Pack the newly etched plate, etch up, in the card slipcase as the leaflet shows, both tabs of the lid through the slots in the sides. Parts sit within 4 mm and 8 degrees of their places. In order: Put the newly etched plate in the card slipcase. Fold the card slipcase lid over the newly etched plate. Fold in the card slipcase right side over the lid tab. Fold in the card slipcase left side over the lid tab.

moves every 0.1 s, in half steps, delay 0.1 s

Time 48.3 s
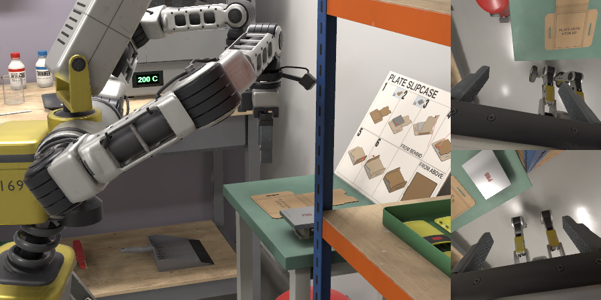C516 R516604601500600500501500400110e491559534 L506603696500600500501500400110e439558720

hold
B501500506
B503500521
L499500502 B506500539
B509500552
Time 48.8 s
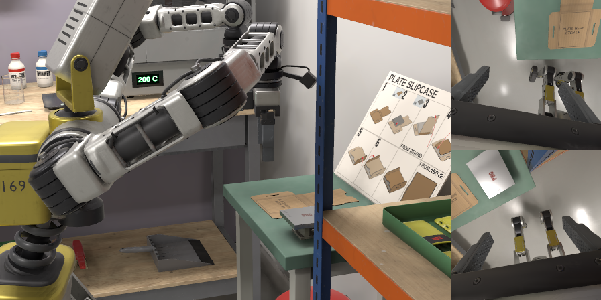C516 R517604605500600500505500400110e493560536 L503603700500600500506500400110e436558721

R501500503 B510501557
R501500503 B508501552
R499500502 B506500538
B503500518
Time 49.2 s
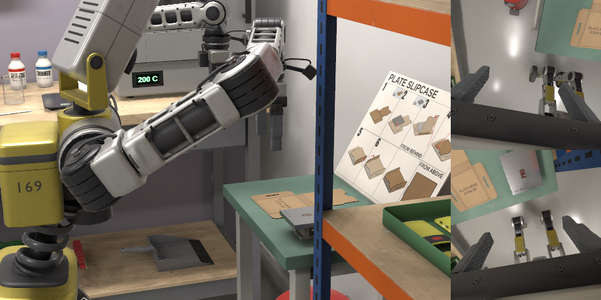C516 R519604622500600500521500402110e506559550 L490603713500600500521500402110e421558723

R501500496
L501500498
hold
hold
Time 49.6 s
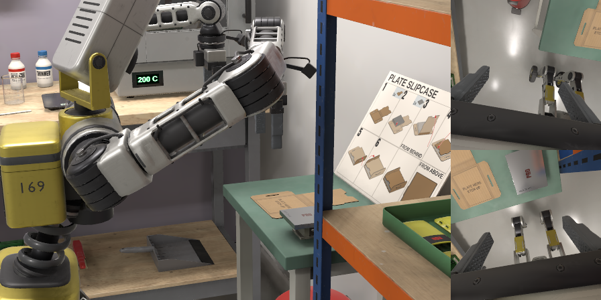C516 R519604623500600500522500403110e509560553 L489603714500600500523500403110e418558723

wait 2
L499500504500498500500
L496500512499496497500
L494500523499492494500
L493500531497488493500
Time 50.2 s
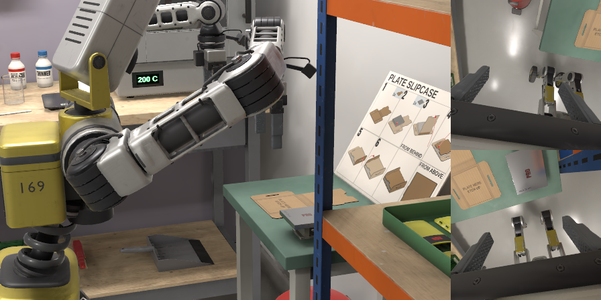C516 R519604623500600500522500403110e509560553 L489603715501600500524500403110e417559723

L490502542496486492500e477518508
L487504550494484491500e472522509
L484510555492480490500e469532513
L485516557492478490500e471542517
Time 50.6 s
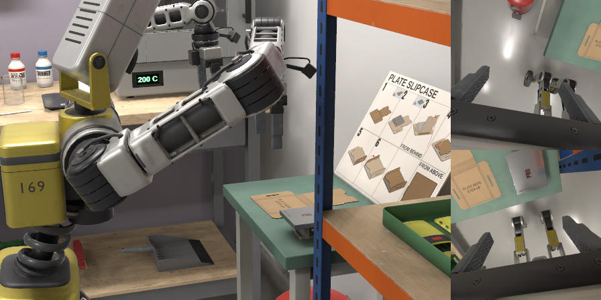C516 R519604623500600500522500403110e509560553 L487603724507600497534495406110e412563726

L485522560491478489500e469550517
L485532560489478488500e471556517
L486542559488478489500e477562516
L492550553487478491500e489566516
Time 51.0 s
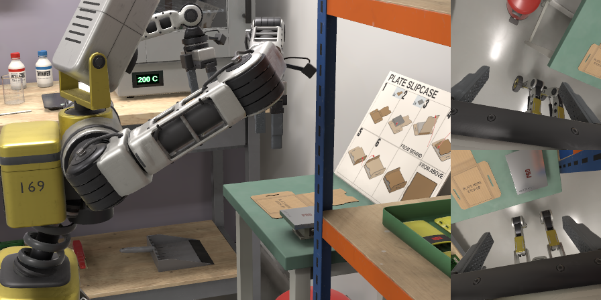C516 R519604623500600500522500403110e509559553 L483608737517598491548484414110e406574729

L501558544486480493500
L510566534485484494500e505576513
L523572523485488494500e520574514
L536574511486492495500e531576512
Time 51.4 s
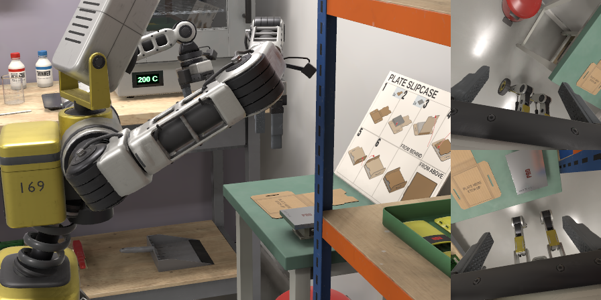C516 R519604623500600500522500403110e509560553 L483620746525596483558472424110e405589733

L550572498487496498500e546570507
L564566486490500500500e561562503
L576556475496504499500e570550500
L583546465497508501500e577542495
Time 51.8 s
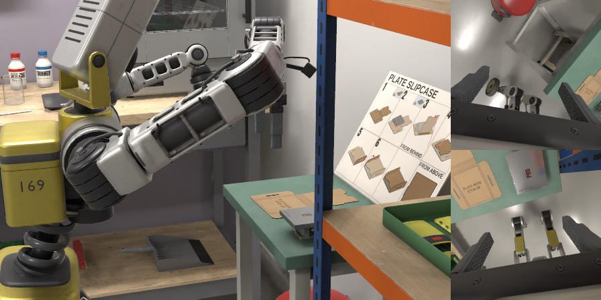C516 R519604624500600500522500403110e509559553 L494636747527593475560463429110e415605734

L587536456501510503500e582526491
L585526447502514504500e584512488
L579518443505516506500e582502484
L570510441507520507500e581492481
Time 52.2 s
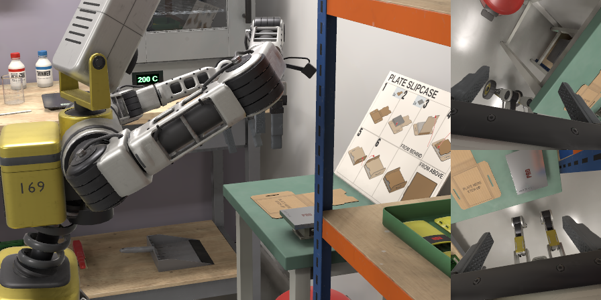C516 R519604624500600500522500403110e509560553 L512644737523593472555464425110e432611732

L563504444508520510500e576482478
L555494448510520510500e572472477
L548486455515518510500e564470474
L539480464516516509500e556464475
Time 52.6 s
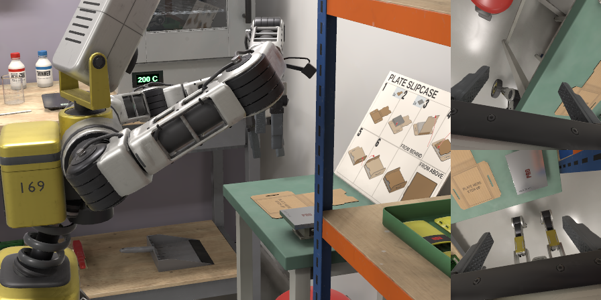C516 R519604623500600500522500403110e509559553 L526645725512596475545473415110e450607728

L535478471517514507500e550460477
L532474478517512507500e543464474
Re500498500 L526472484517510507500e539464476
L521472488517508504500e529464479
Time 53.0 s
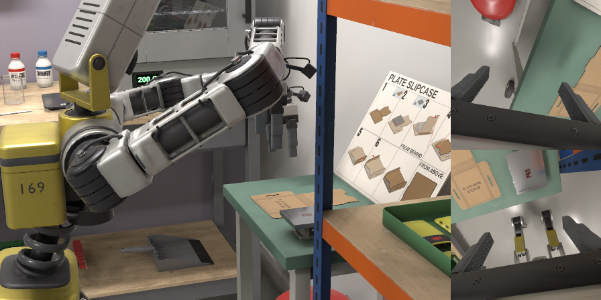C516 R519604623500600500522500403110e508560553 L534640719503599487537487408110e461600722

L516476494513506502500e521474483
L512478496510504502500e517478485
L509484497509502501500e512482489
L507488497507502500500e507486493
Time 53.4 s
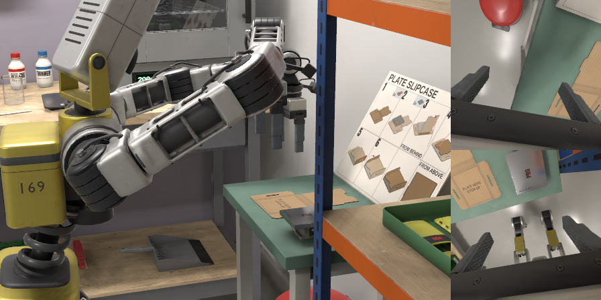C516 R519604623500600500522500403110e509559553 L537635717500600497533497406110e466593718

hold
hold
hold
R520532499502498490500
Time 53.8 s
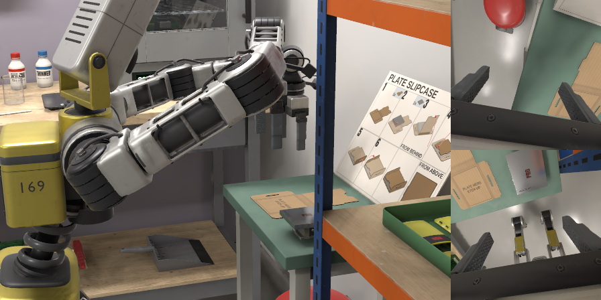C516 R519604623500600500522500403110e509559553 L538633717500600500532500405110e467591717

R543566498506496477500
R556586497508496471500
R560592498508496467500
R562594499508496467500
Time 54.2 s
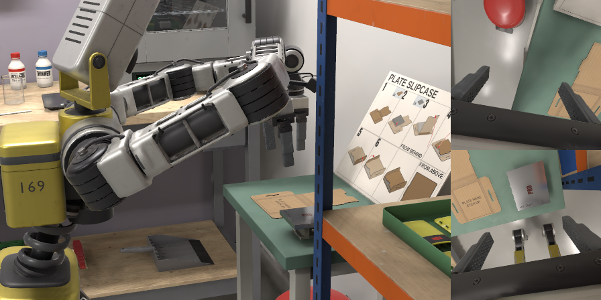C516 R526615623513599503524500403110e511563550 L538633717500600500532500405110e467592717

R560592498510496468500
R551578496508496471500e510526490
R538558497506496477500
R522532500504498488500
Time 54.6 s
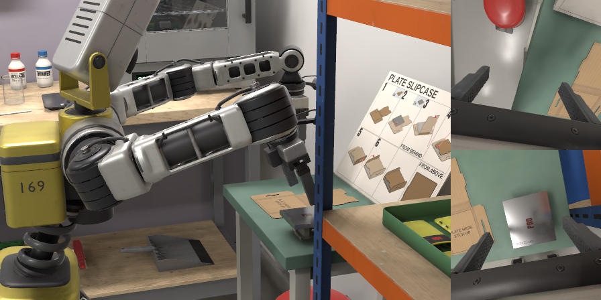C516 R539635623535593510527500404110e514571546 L538633717500600500532500405110e467592717

hold
hold
hold
R498516499
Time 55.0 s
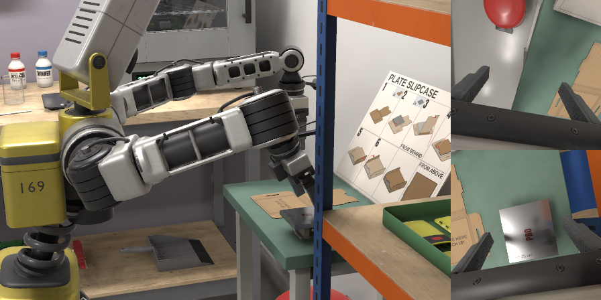C516 R541639623540591512528500404110e514572546 L538633717500600500532500405110e467592717

R499532497
R500536500
R500528500501500498500
R500516500
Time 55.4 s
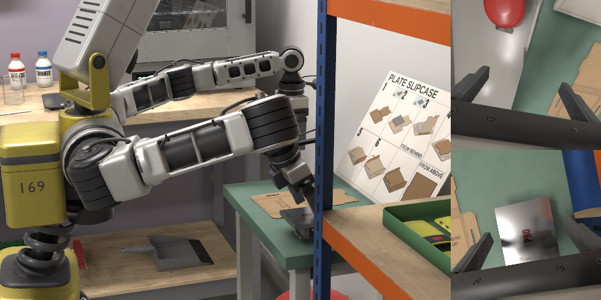C516 R541644623540591512528500404110e515575547 L538633717500600500532500405110e467592717

hold
hold
hold
R500498500500500500460
R500498500500500500460
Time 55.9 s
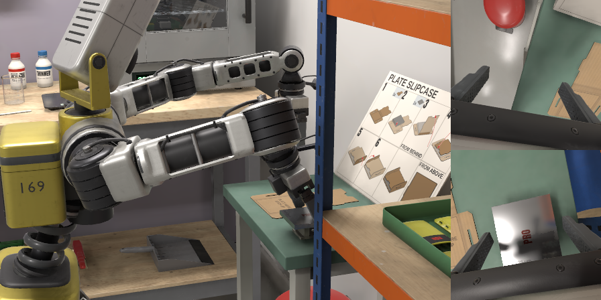C516 R541646622541590512528500404110e516576547 L538633717500600500532500405110e467592717

R500500500500500500460
R500500500500500500490
R499490504500500500490
R496470512500500500490
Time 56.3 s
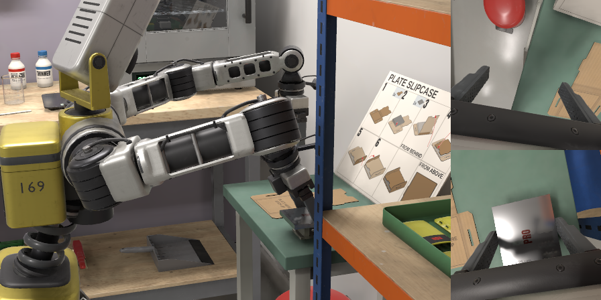C516 R541646622541591512528500404089e516576547 L538633717500600500532500405110e467592717

R492462536
R484476569
R478490592500498500500
R476496598500496500500
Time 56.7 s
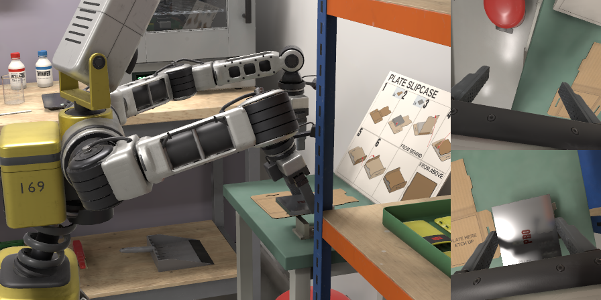C516 R539642633540591512528500404089e515574554 L538633717500600500532500405110e467592717

R476496598
R477500596501496498500
R478508592
R479522583501496498500
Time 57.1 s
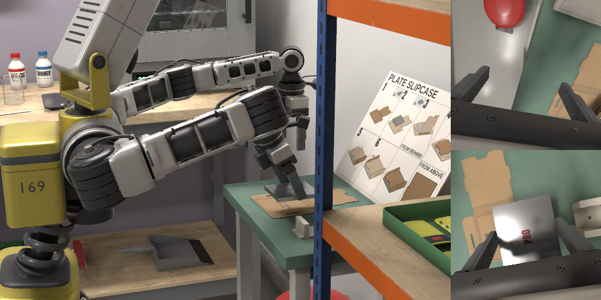C516 R534642654540591512531500405089e513577574 L538633717500600500532500405110e467592717

R483530563
R490532542
R495522521
hold
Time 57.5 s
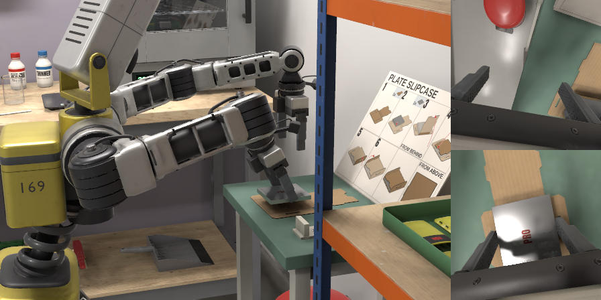C516 R531649666540591513532500405089e508583588 L538633717500600500532500405110e467592717

hold
R500494500
hold
hold
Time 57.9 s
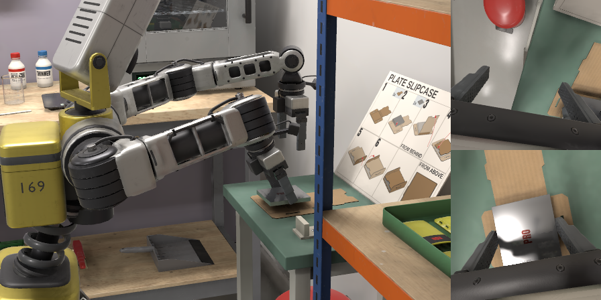C516 R531650667540591513532500405089e508584589 L538633717500600500532500405110e467592717

R498508499
R500518500
R500518500
R500508500
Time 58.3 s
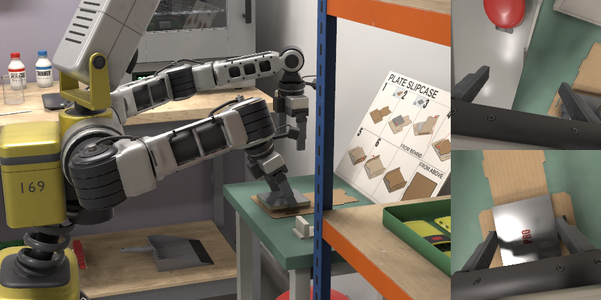C516 R531653667540591513532500405089e508585589 L538633717500600500532500405110e467592717

R498502499
hold
hold
R500500500500500500520
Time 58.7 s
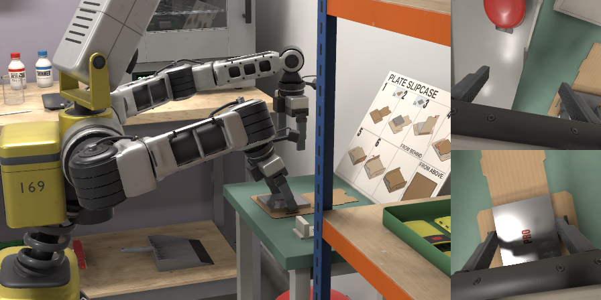C516 R531654667540590514532500405089e508586589 L538633717500600500532500405110e467592717

hold
R498502499
hold
R500488493 L505504489
R503460482499500502500 L513512470
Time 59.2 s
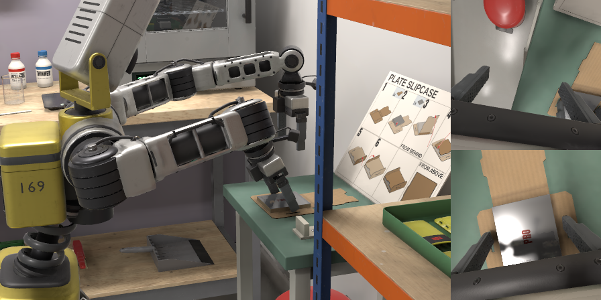C516 R531654667540590514532500405109e508586589 L538633717500600500532500405110e467592717

R510450458e513460460 L524520448
R516464428501502503500e523460431 L535528429
R522478406499502504500 L541534416
R523482399498502503500 L542538412
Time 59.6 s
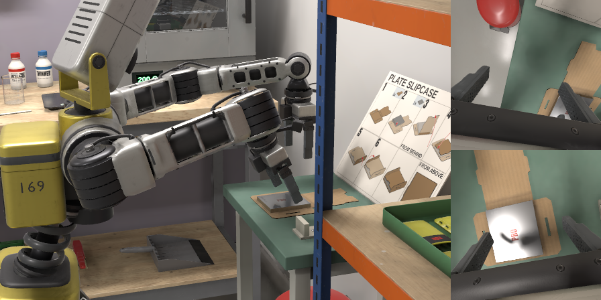C516 R533646658540591513532500405109e511579580 L543637707500600500532500405110e472593713

R523482399498502503500 L542536412
R522480401498502503500 L542536412
R519484409498502506500 L541538416
R514488427 L535542425
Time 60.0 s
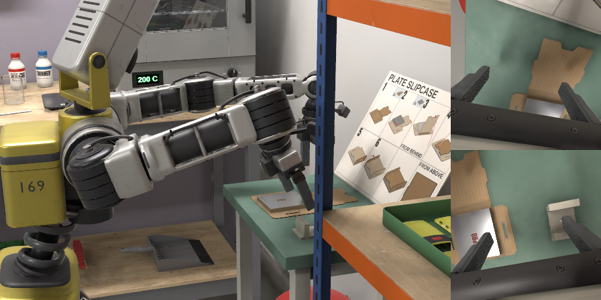C516 R538642636538592512530500405109e515575559 L552645688500600500532500405110e482597701

R510492454499502502500 L526542445
R505496479 L513540475e512514476
L503530495e503506495
hold
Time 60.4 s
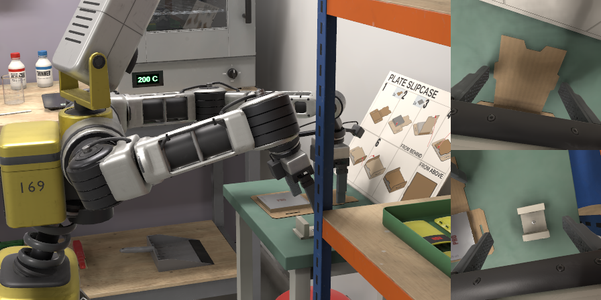C516 R540640625536593512529501404109e515574549 L558654676500600500532501405110e487601691

L500504500
R502500501
hold
L500504500499500502491
hold
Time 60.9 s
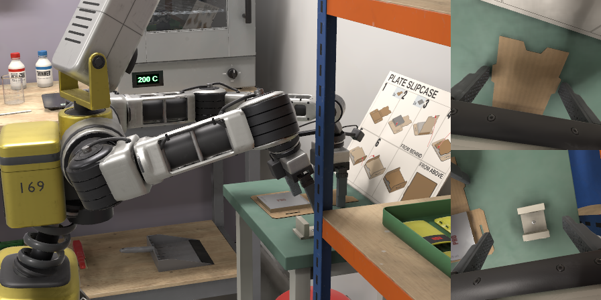C516 R540640626536593511529500404109e515574549 L558656676500600500532500405110e487601691

hold
hold
L500496500
L500482500
L497464498503502492500
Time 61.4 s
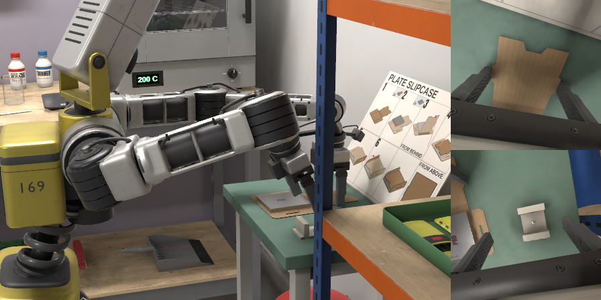C516 R540640626536593511529500404109e515574549 L558655676499600500532500405103e487601691

L491452496508502479497
L482452495510500468500
L471454492511500464500
L462456488511500464500
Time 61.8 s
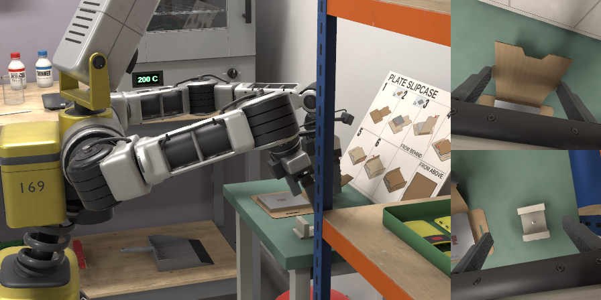C516 R540640626536593511529500404109e515574549 L555646675517598507532501405103e482598701

L454464485511502464500
L451476483511502464500
L448486484511502466500e457492541
Re499496502 L451494483511502466500e466498532
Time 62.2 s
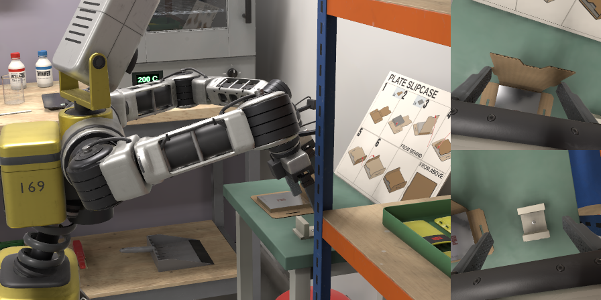C516 R540640626536593511529500404109e515574549 L546639672545588515533500405103e472596714

L454504485511502466500
L463508487509502472500
L479508492505502486500
L495504497
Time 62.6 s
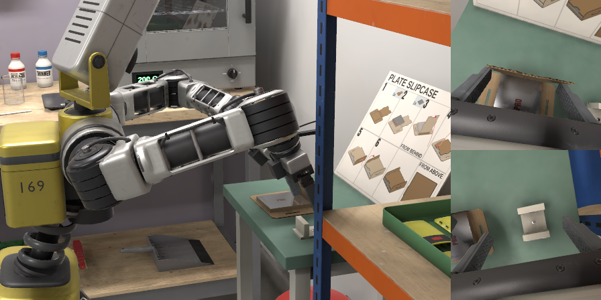C516 R540640626536593511529500404109e515573549 L537639669564574521532500405103e465597719

hold
hold
L498504499499500502508
hold
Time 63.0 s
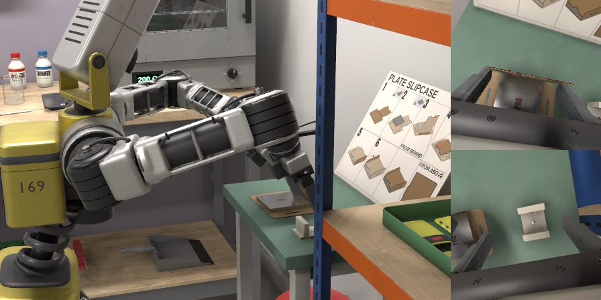C516 R540640626536593511529500404109e515573549 L537639669564574521532500405107e465597719

hold
hold
L512500504501500503500
L540504513498500510500
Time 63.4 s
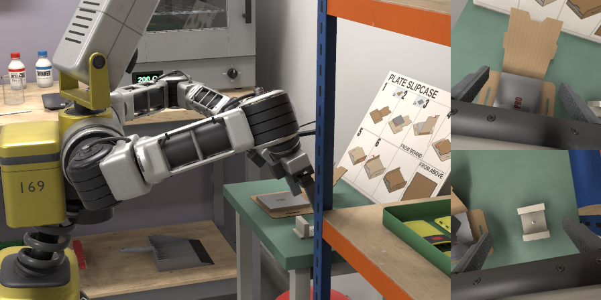C516 R540640626536593511529500404109e515573549 L537639669564574521532500405110e465597719

L566510521494500520500
L581514527493500524500
Re500500500 L588514527492502526500e543494459
Re500500500 L590512528490502525500e550492449
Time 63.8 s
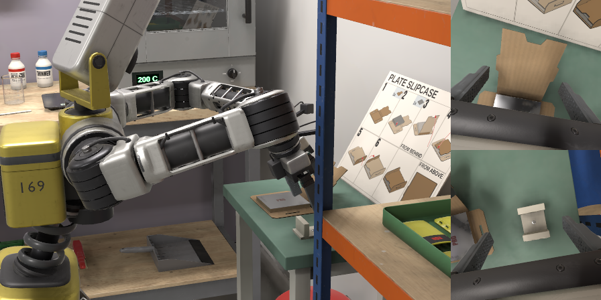C516 R540640626536593511529500404109e515573549 L552642674552584518532501405110e470597715

L584510526491500523500
L572508523494500520500
L553506518496500517500
L528502509497500508500
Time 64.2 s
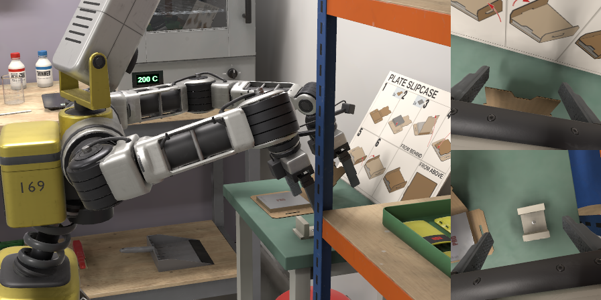C516 R540640626536593511529500404109e515573549 L568644679537592512532500405110e481597703

L508500503
hold
hold
R500500500500500500460 L500502500500500500466
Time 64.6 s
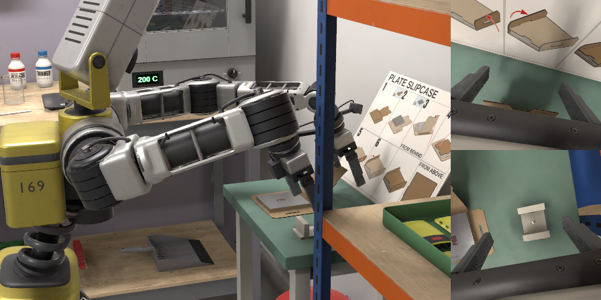C516 R540640626536593511529500404109e515573549 L570644680535593511532500405110e483597699

R500500500500500500460
R500500500500500500460 L500500500
R500500500500500500460
R500500500500500500460
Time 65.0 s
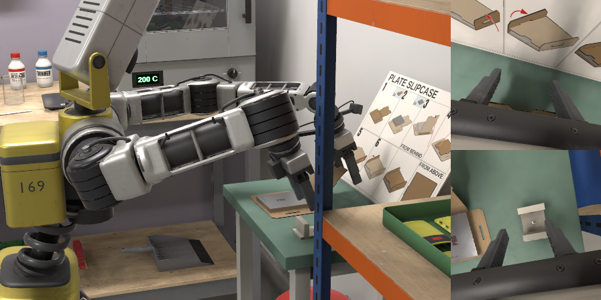C516 R540640626536593511529500404043e515573549 L570644680535593511532500405076e483597699

R500500500500500500470
hold
hold
R499500504 L494496498
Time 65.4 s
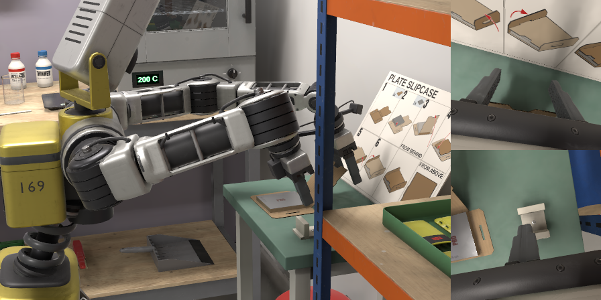C516 R540640626536593511529500404000e515573549 L570644680535593511532500405076e483597699

R494504520500498500500 L476480493
R489508534 L456466489501498498500
R489508534 L438458484
R492506529500498500500 L429460480
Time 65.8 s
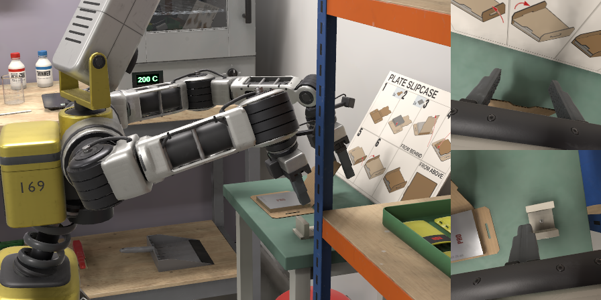C516 R539641630536593511530500405000e515574553 L564639678536592512532500405076e481595703

R493504524 L429468475e473478532
R493504524 L434478476
R493506524500498500500 L433490478
R493508524 L433500480
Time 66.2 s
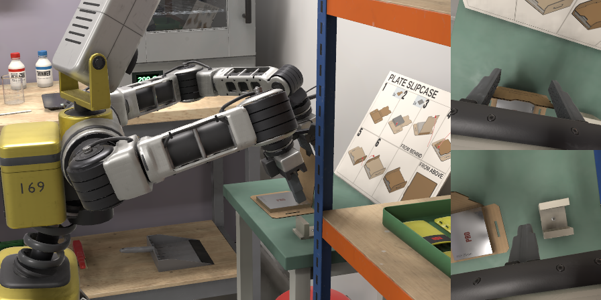C516 R537642636536593512531500405000e515575558 L549633673536592512532500405076e474591710

R493510524 L435508482
R492512521 L434516493
R495516518500498500500 L428528523
R496520517 L424542550
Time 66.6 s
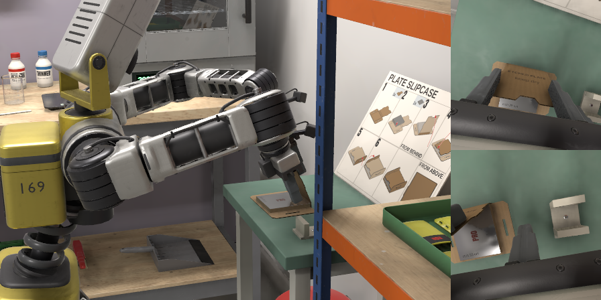C516 R536644641536593512532500405000e515576563 L535635671536592512532500405076e468592716

R495522514 L432552560e423520551
R497522508 L447556556e432516538
R499524504 L467554538
R501526503 L484548520
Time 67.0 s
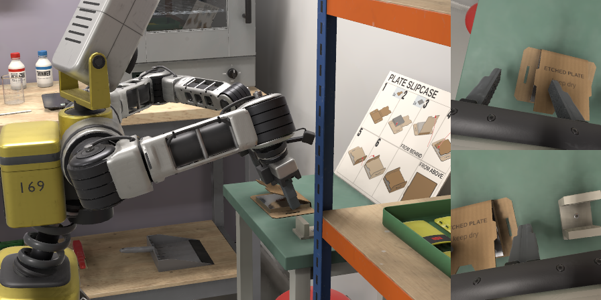C516 R535649643535593512533500405000e515579567 L521646683536592512533500405076e453596727

R499522502 L495534507
R499518502 L501520503
R499510502
L502508501501500503500
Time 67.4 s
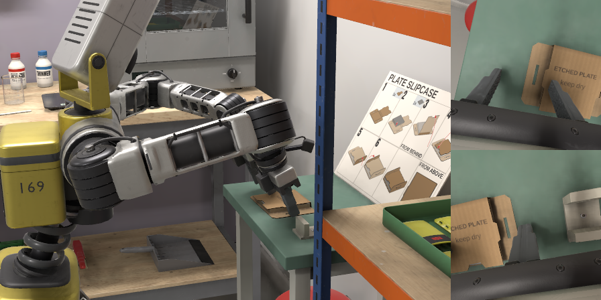C516 R534653643535593512533500405000e516581568 L520651684536592512532499405076e449599728

hold
hold
R499502502 L506508502
R499506502 L509508504
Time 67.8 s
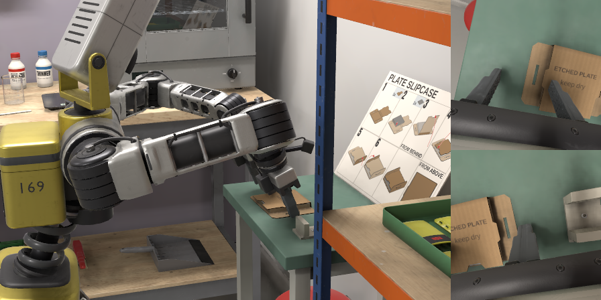C516 R534653644535593512533500405000e516582568 L520651684536593511532499405076e449599729

R501508503 L509508504
R501508503
R498504506 L502508501
R498502510 L497508501
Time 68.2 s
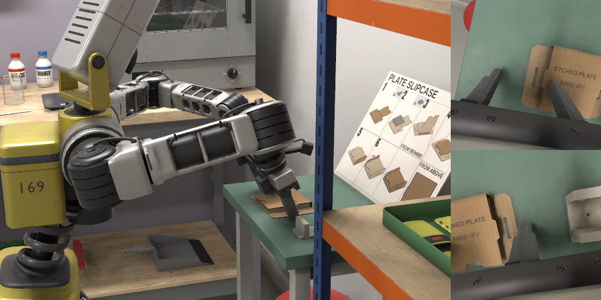C516 R534655644536593512533500405000e516582568 L521651684536593511532499405076e449599728

R496500512 L496508499
R497498508
R497494508
R497488508
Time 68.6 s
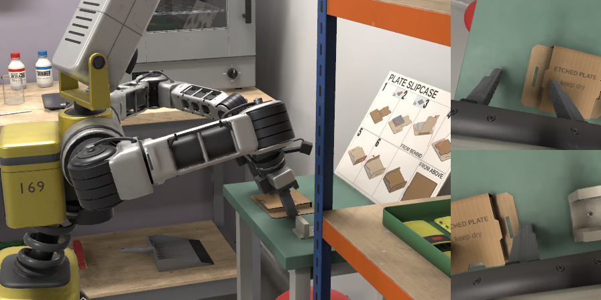C516 R534655645536593511532499405000e515582570 L521651684536593512533499405076e449599728

R498482510
R496480512
R494480515
R495482518
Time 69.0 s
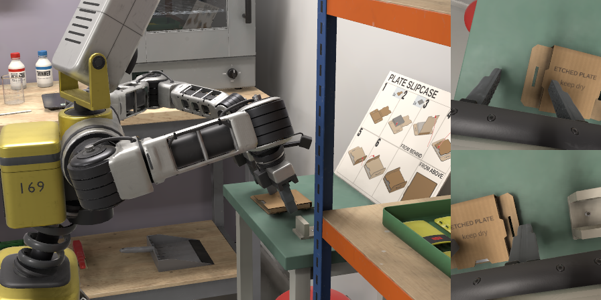C516 R533651646536593511532499405000e515581570 L521651684536592512533499406076e449600728

R492488521
R491492523
R493496524
R491502523
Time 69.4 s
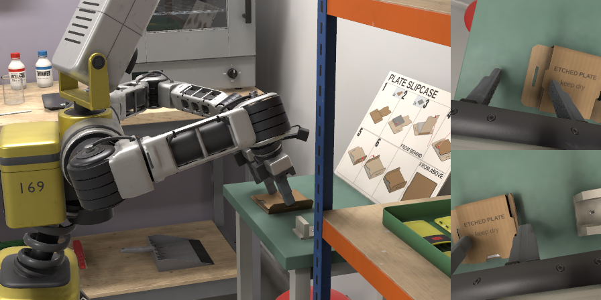C516 R532648650536593512532499405000e514580573 L521651684536592512533499406076e449600728

R495502518
R495504514
R498504510
hold
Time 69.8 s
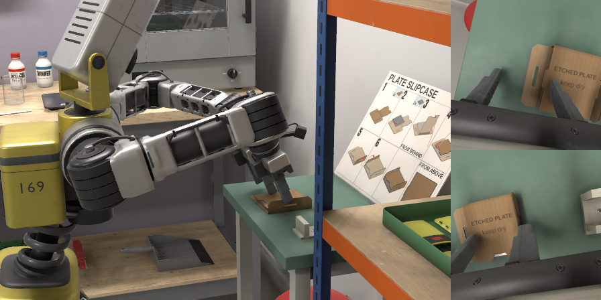C516 R531648652536593511532499405000e513580576 L521651684536593512533499406076e449600728

hold
R499502504 L496494512
R500500500500500500500 L491482528
L483486549
L478502560
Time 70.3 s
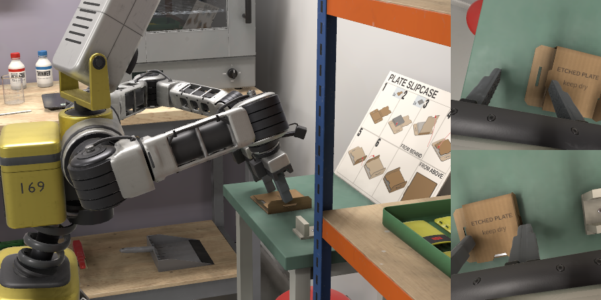C516 R531648652536593511532499405000e513580576 L520650687535593512533500405076e447599729

L483520546
L491530523
L498526506
L501516498
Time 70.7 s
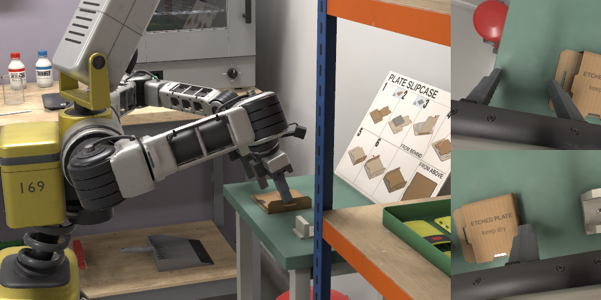C516 R531648652536593511532499405000e513580576 L516653696535593512532500405076e439600732

L503506492
L505502489
L505502489
L504500491
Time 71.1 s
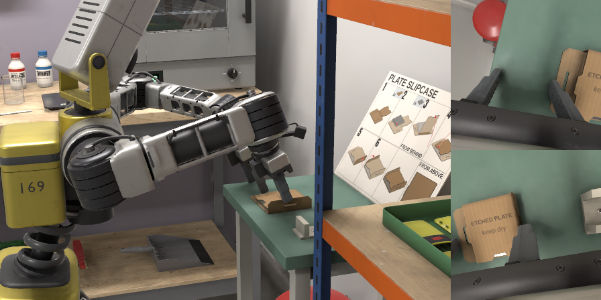C516 R531648652536593511532499405000e513580576 L517655696535593512533500405075e439601732

L504496491
L504490491
L504482491498502499500
L505480489
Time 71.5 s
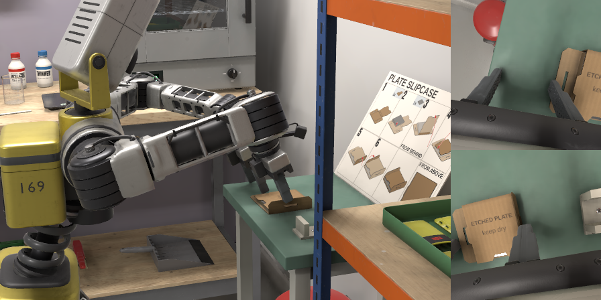C516 R532648652536593511532499405000e513580576 L517654695535593513533501406075e440600732

L506480485
L506482480
L508486479
L507492476e518490495
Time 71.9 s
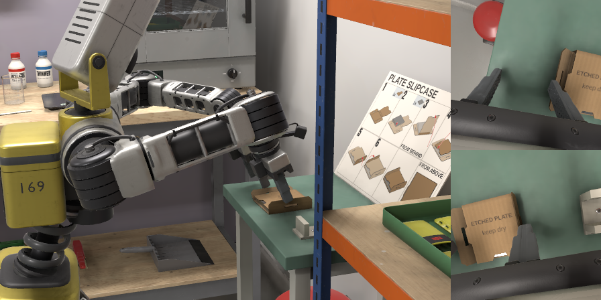C516 R532648652536593511532499405000e513580576 L517650693535593513532501405075e442599731

R499502504 L508496474
R498502506 L509502477
L507502483
L505502489
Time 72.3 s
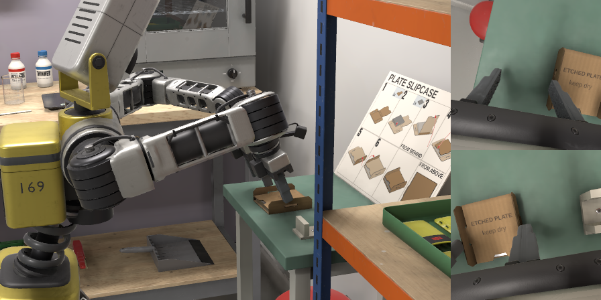C516 R532648652536593511532499405000e513580576 L519648689535593512532500405075e446598730

L503502492
hold
R499496502 L501496498
R500490500503500502500 L499488504
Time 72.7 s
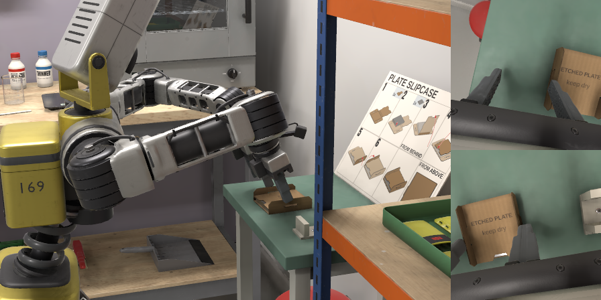C516 R532648652536593510532498405000e513580576 L519648688535593512532501405075e447598730

R501476496 L498476506
R502468494 L497468508
R502480497 L498480506
hold
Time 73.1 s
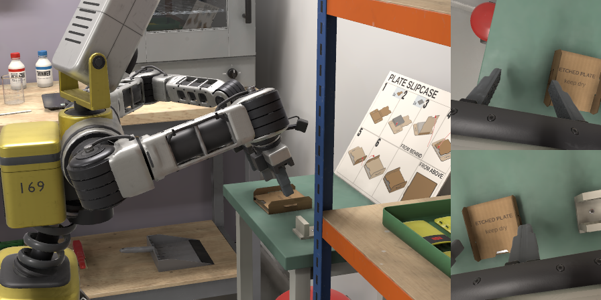C516 R532643651535593512532500405000e513578574 L519643689535593512532500405076e445597730

R501500498
hold
R501498496500500500540 L499496502500500500534
R499480480500500500540 L489480505
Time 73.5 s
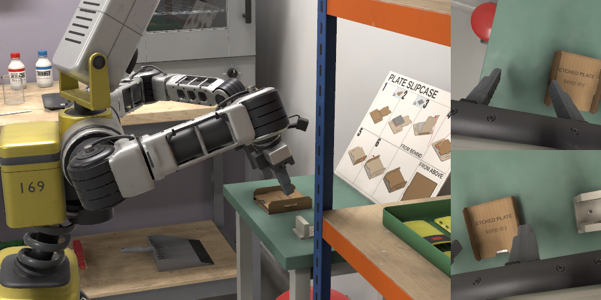C516 R532643651535593512532500405000e513578574 L519643689535593512532500405078e445597730

R499460460500500500540 L483460507
R498448447501502498540 L477448508
R499446446500502500540e497462444 L477446508
R499454453500502500530 L480454508
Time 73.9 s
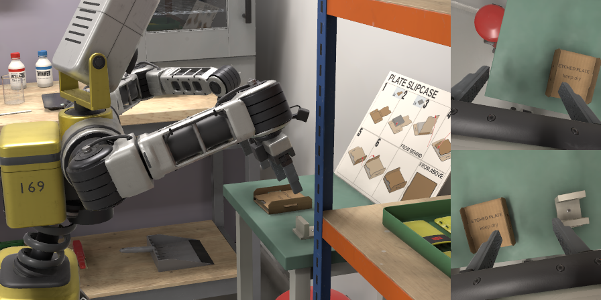C516 R532634642536593512531500405093e513573566 L515634691535593512532500405110e442594731

R499464463 L485464507
R500482478 L492482504
hold
hold
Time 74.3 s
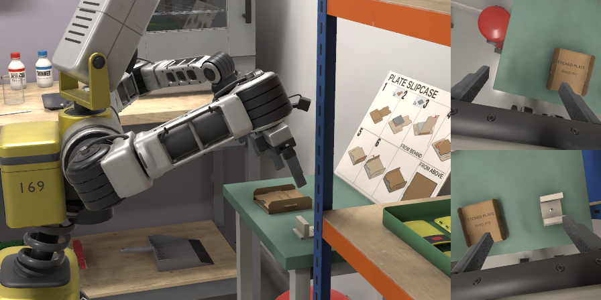C516 R532628635536593512531500405110e513568557 L512628692535593512532500405110e439592732

hold
R500500500
hold
hold
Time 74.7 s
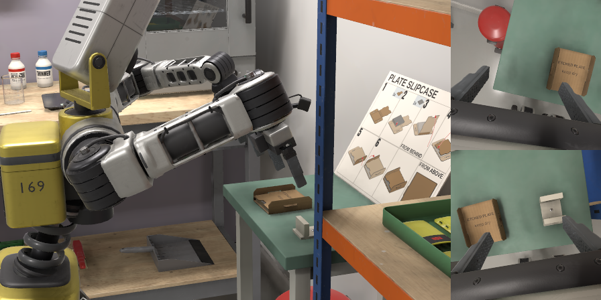C516 R532628636536593512531500405110e513568557 L512628692535593512532500405110e439592732

hold
hold
hold
hold
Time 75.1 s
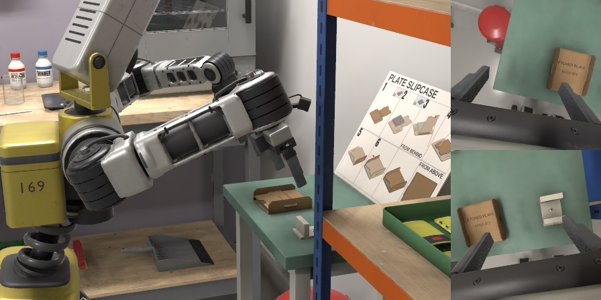C516 R532628636536593512531500405110e513568557 L512628692535593512532500405110e440592732

done
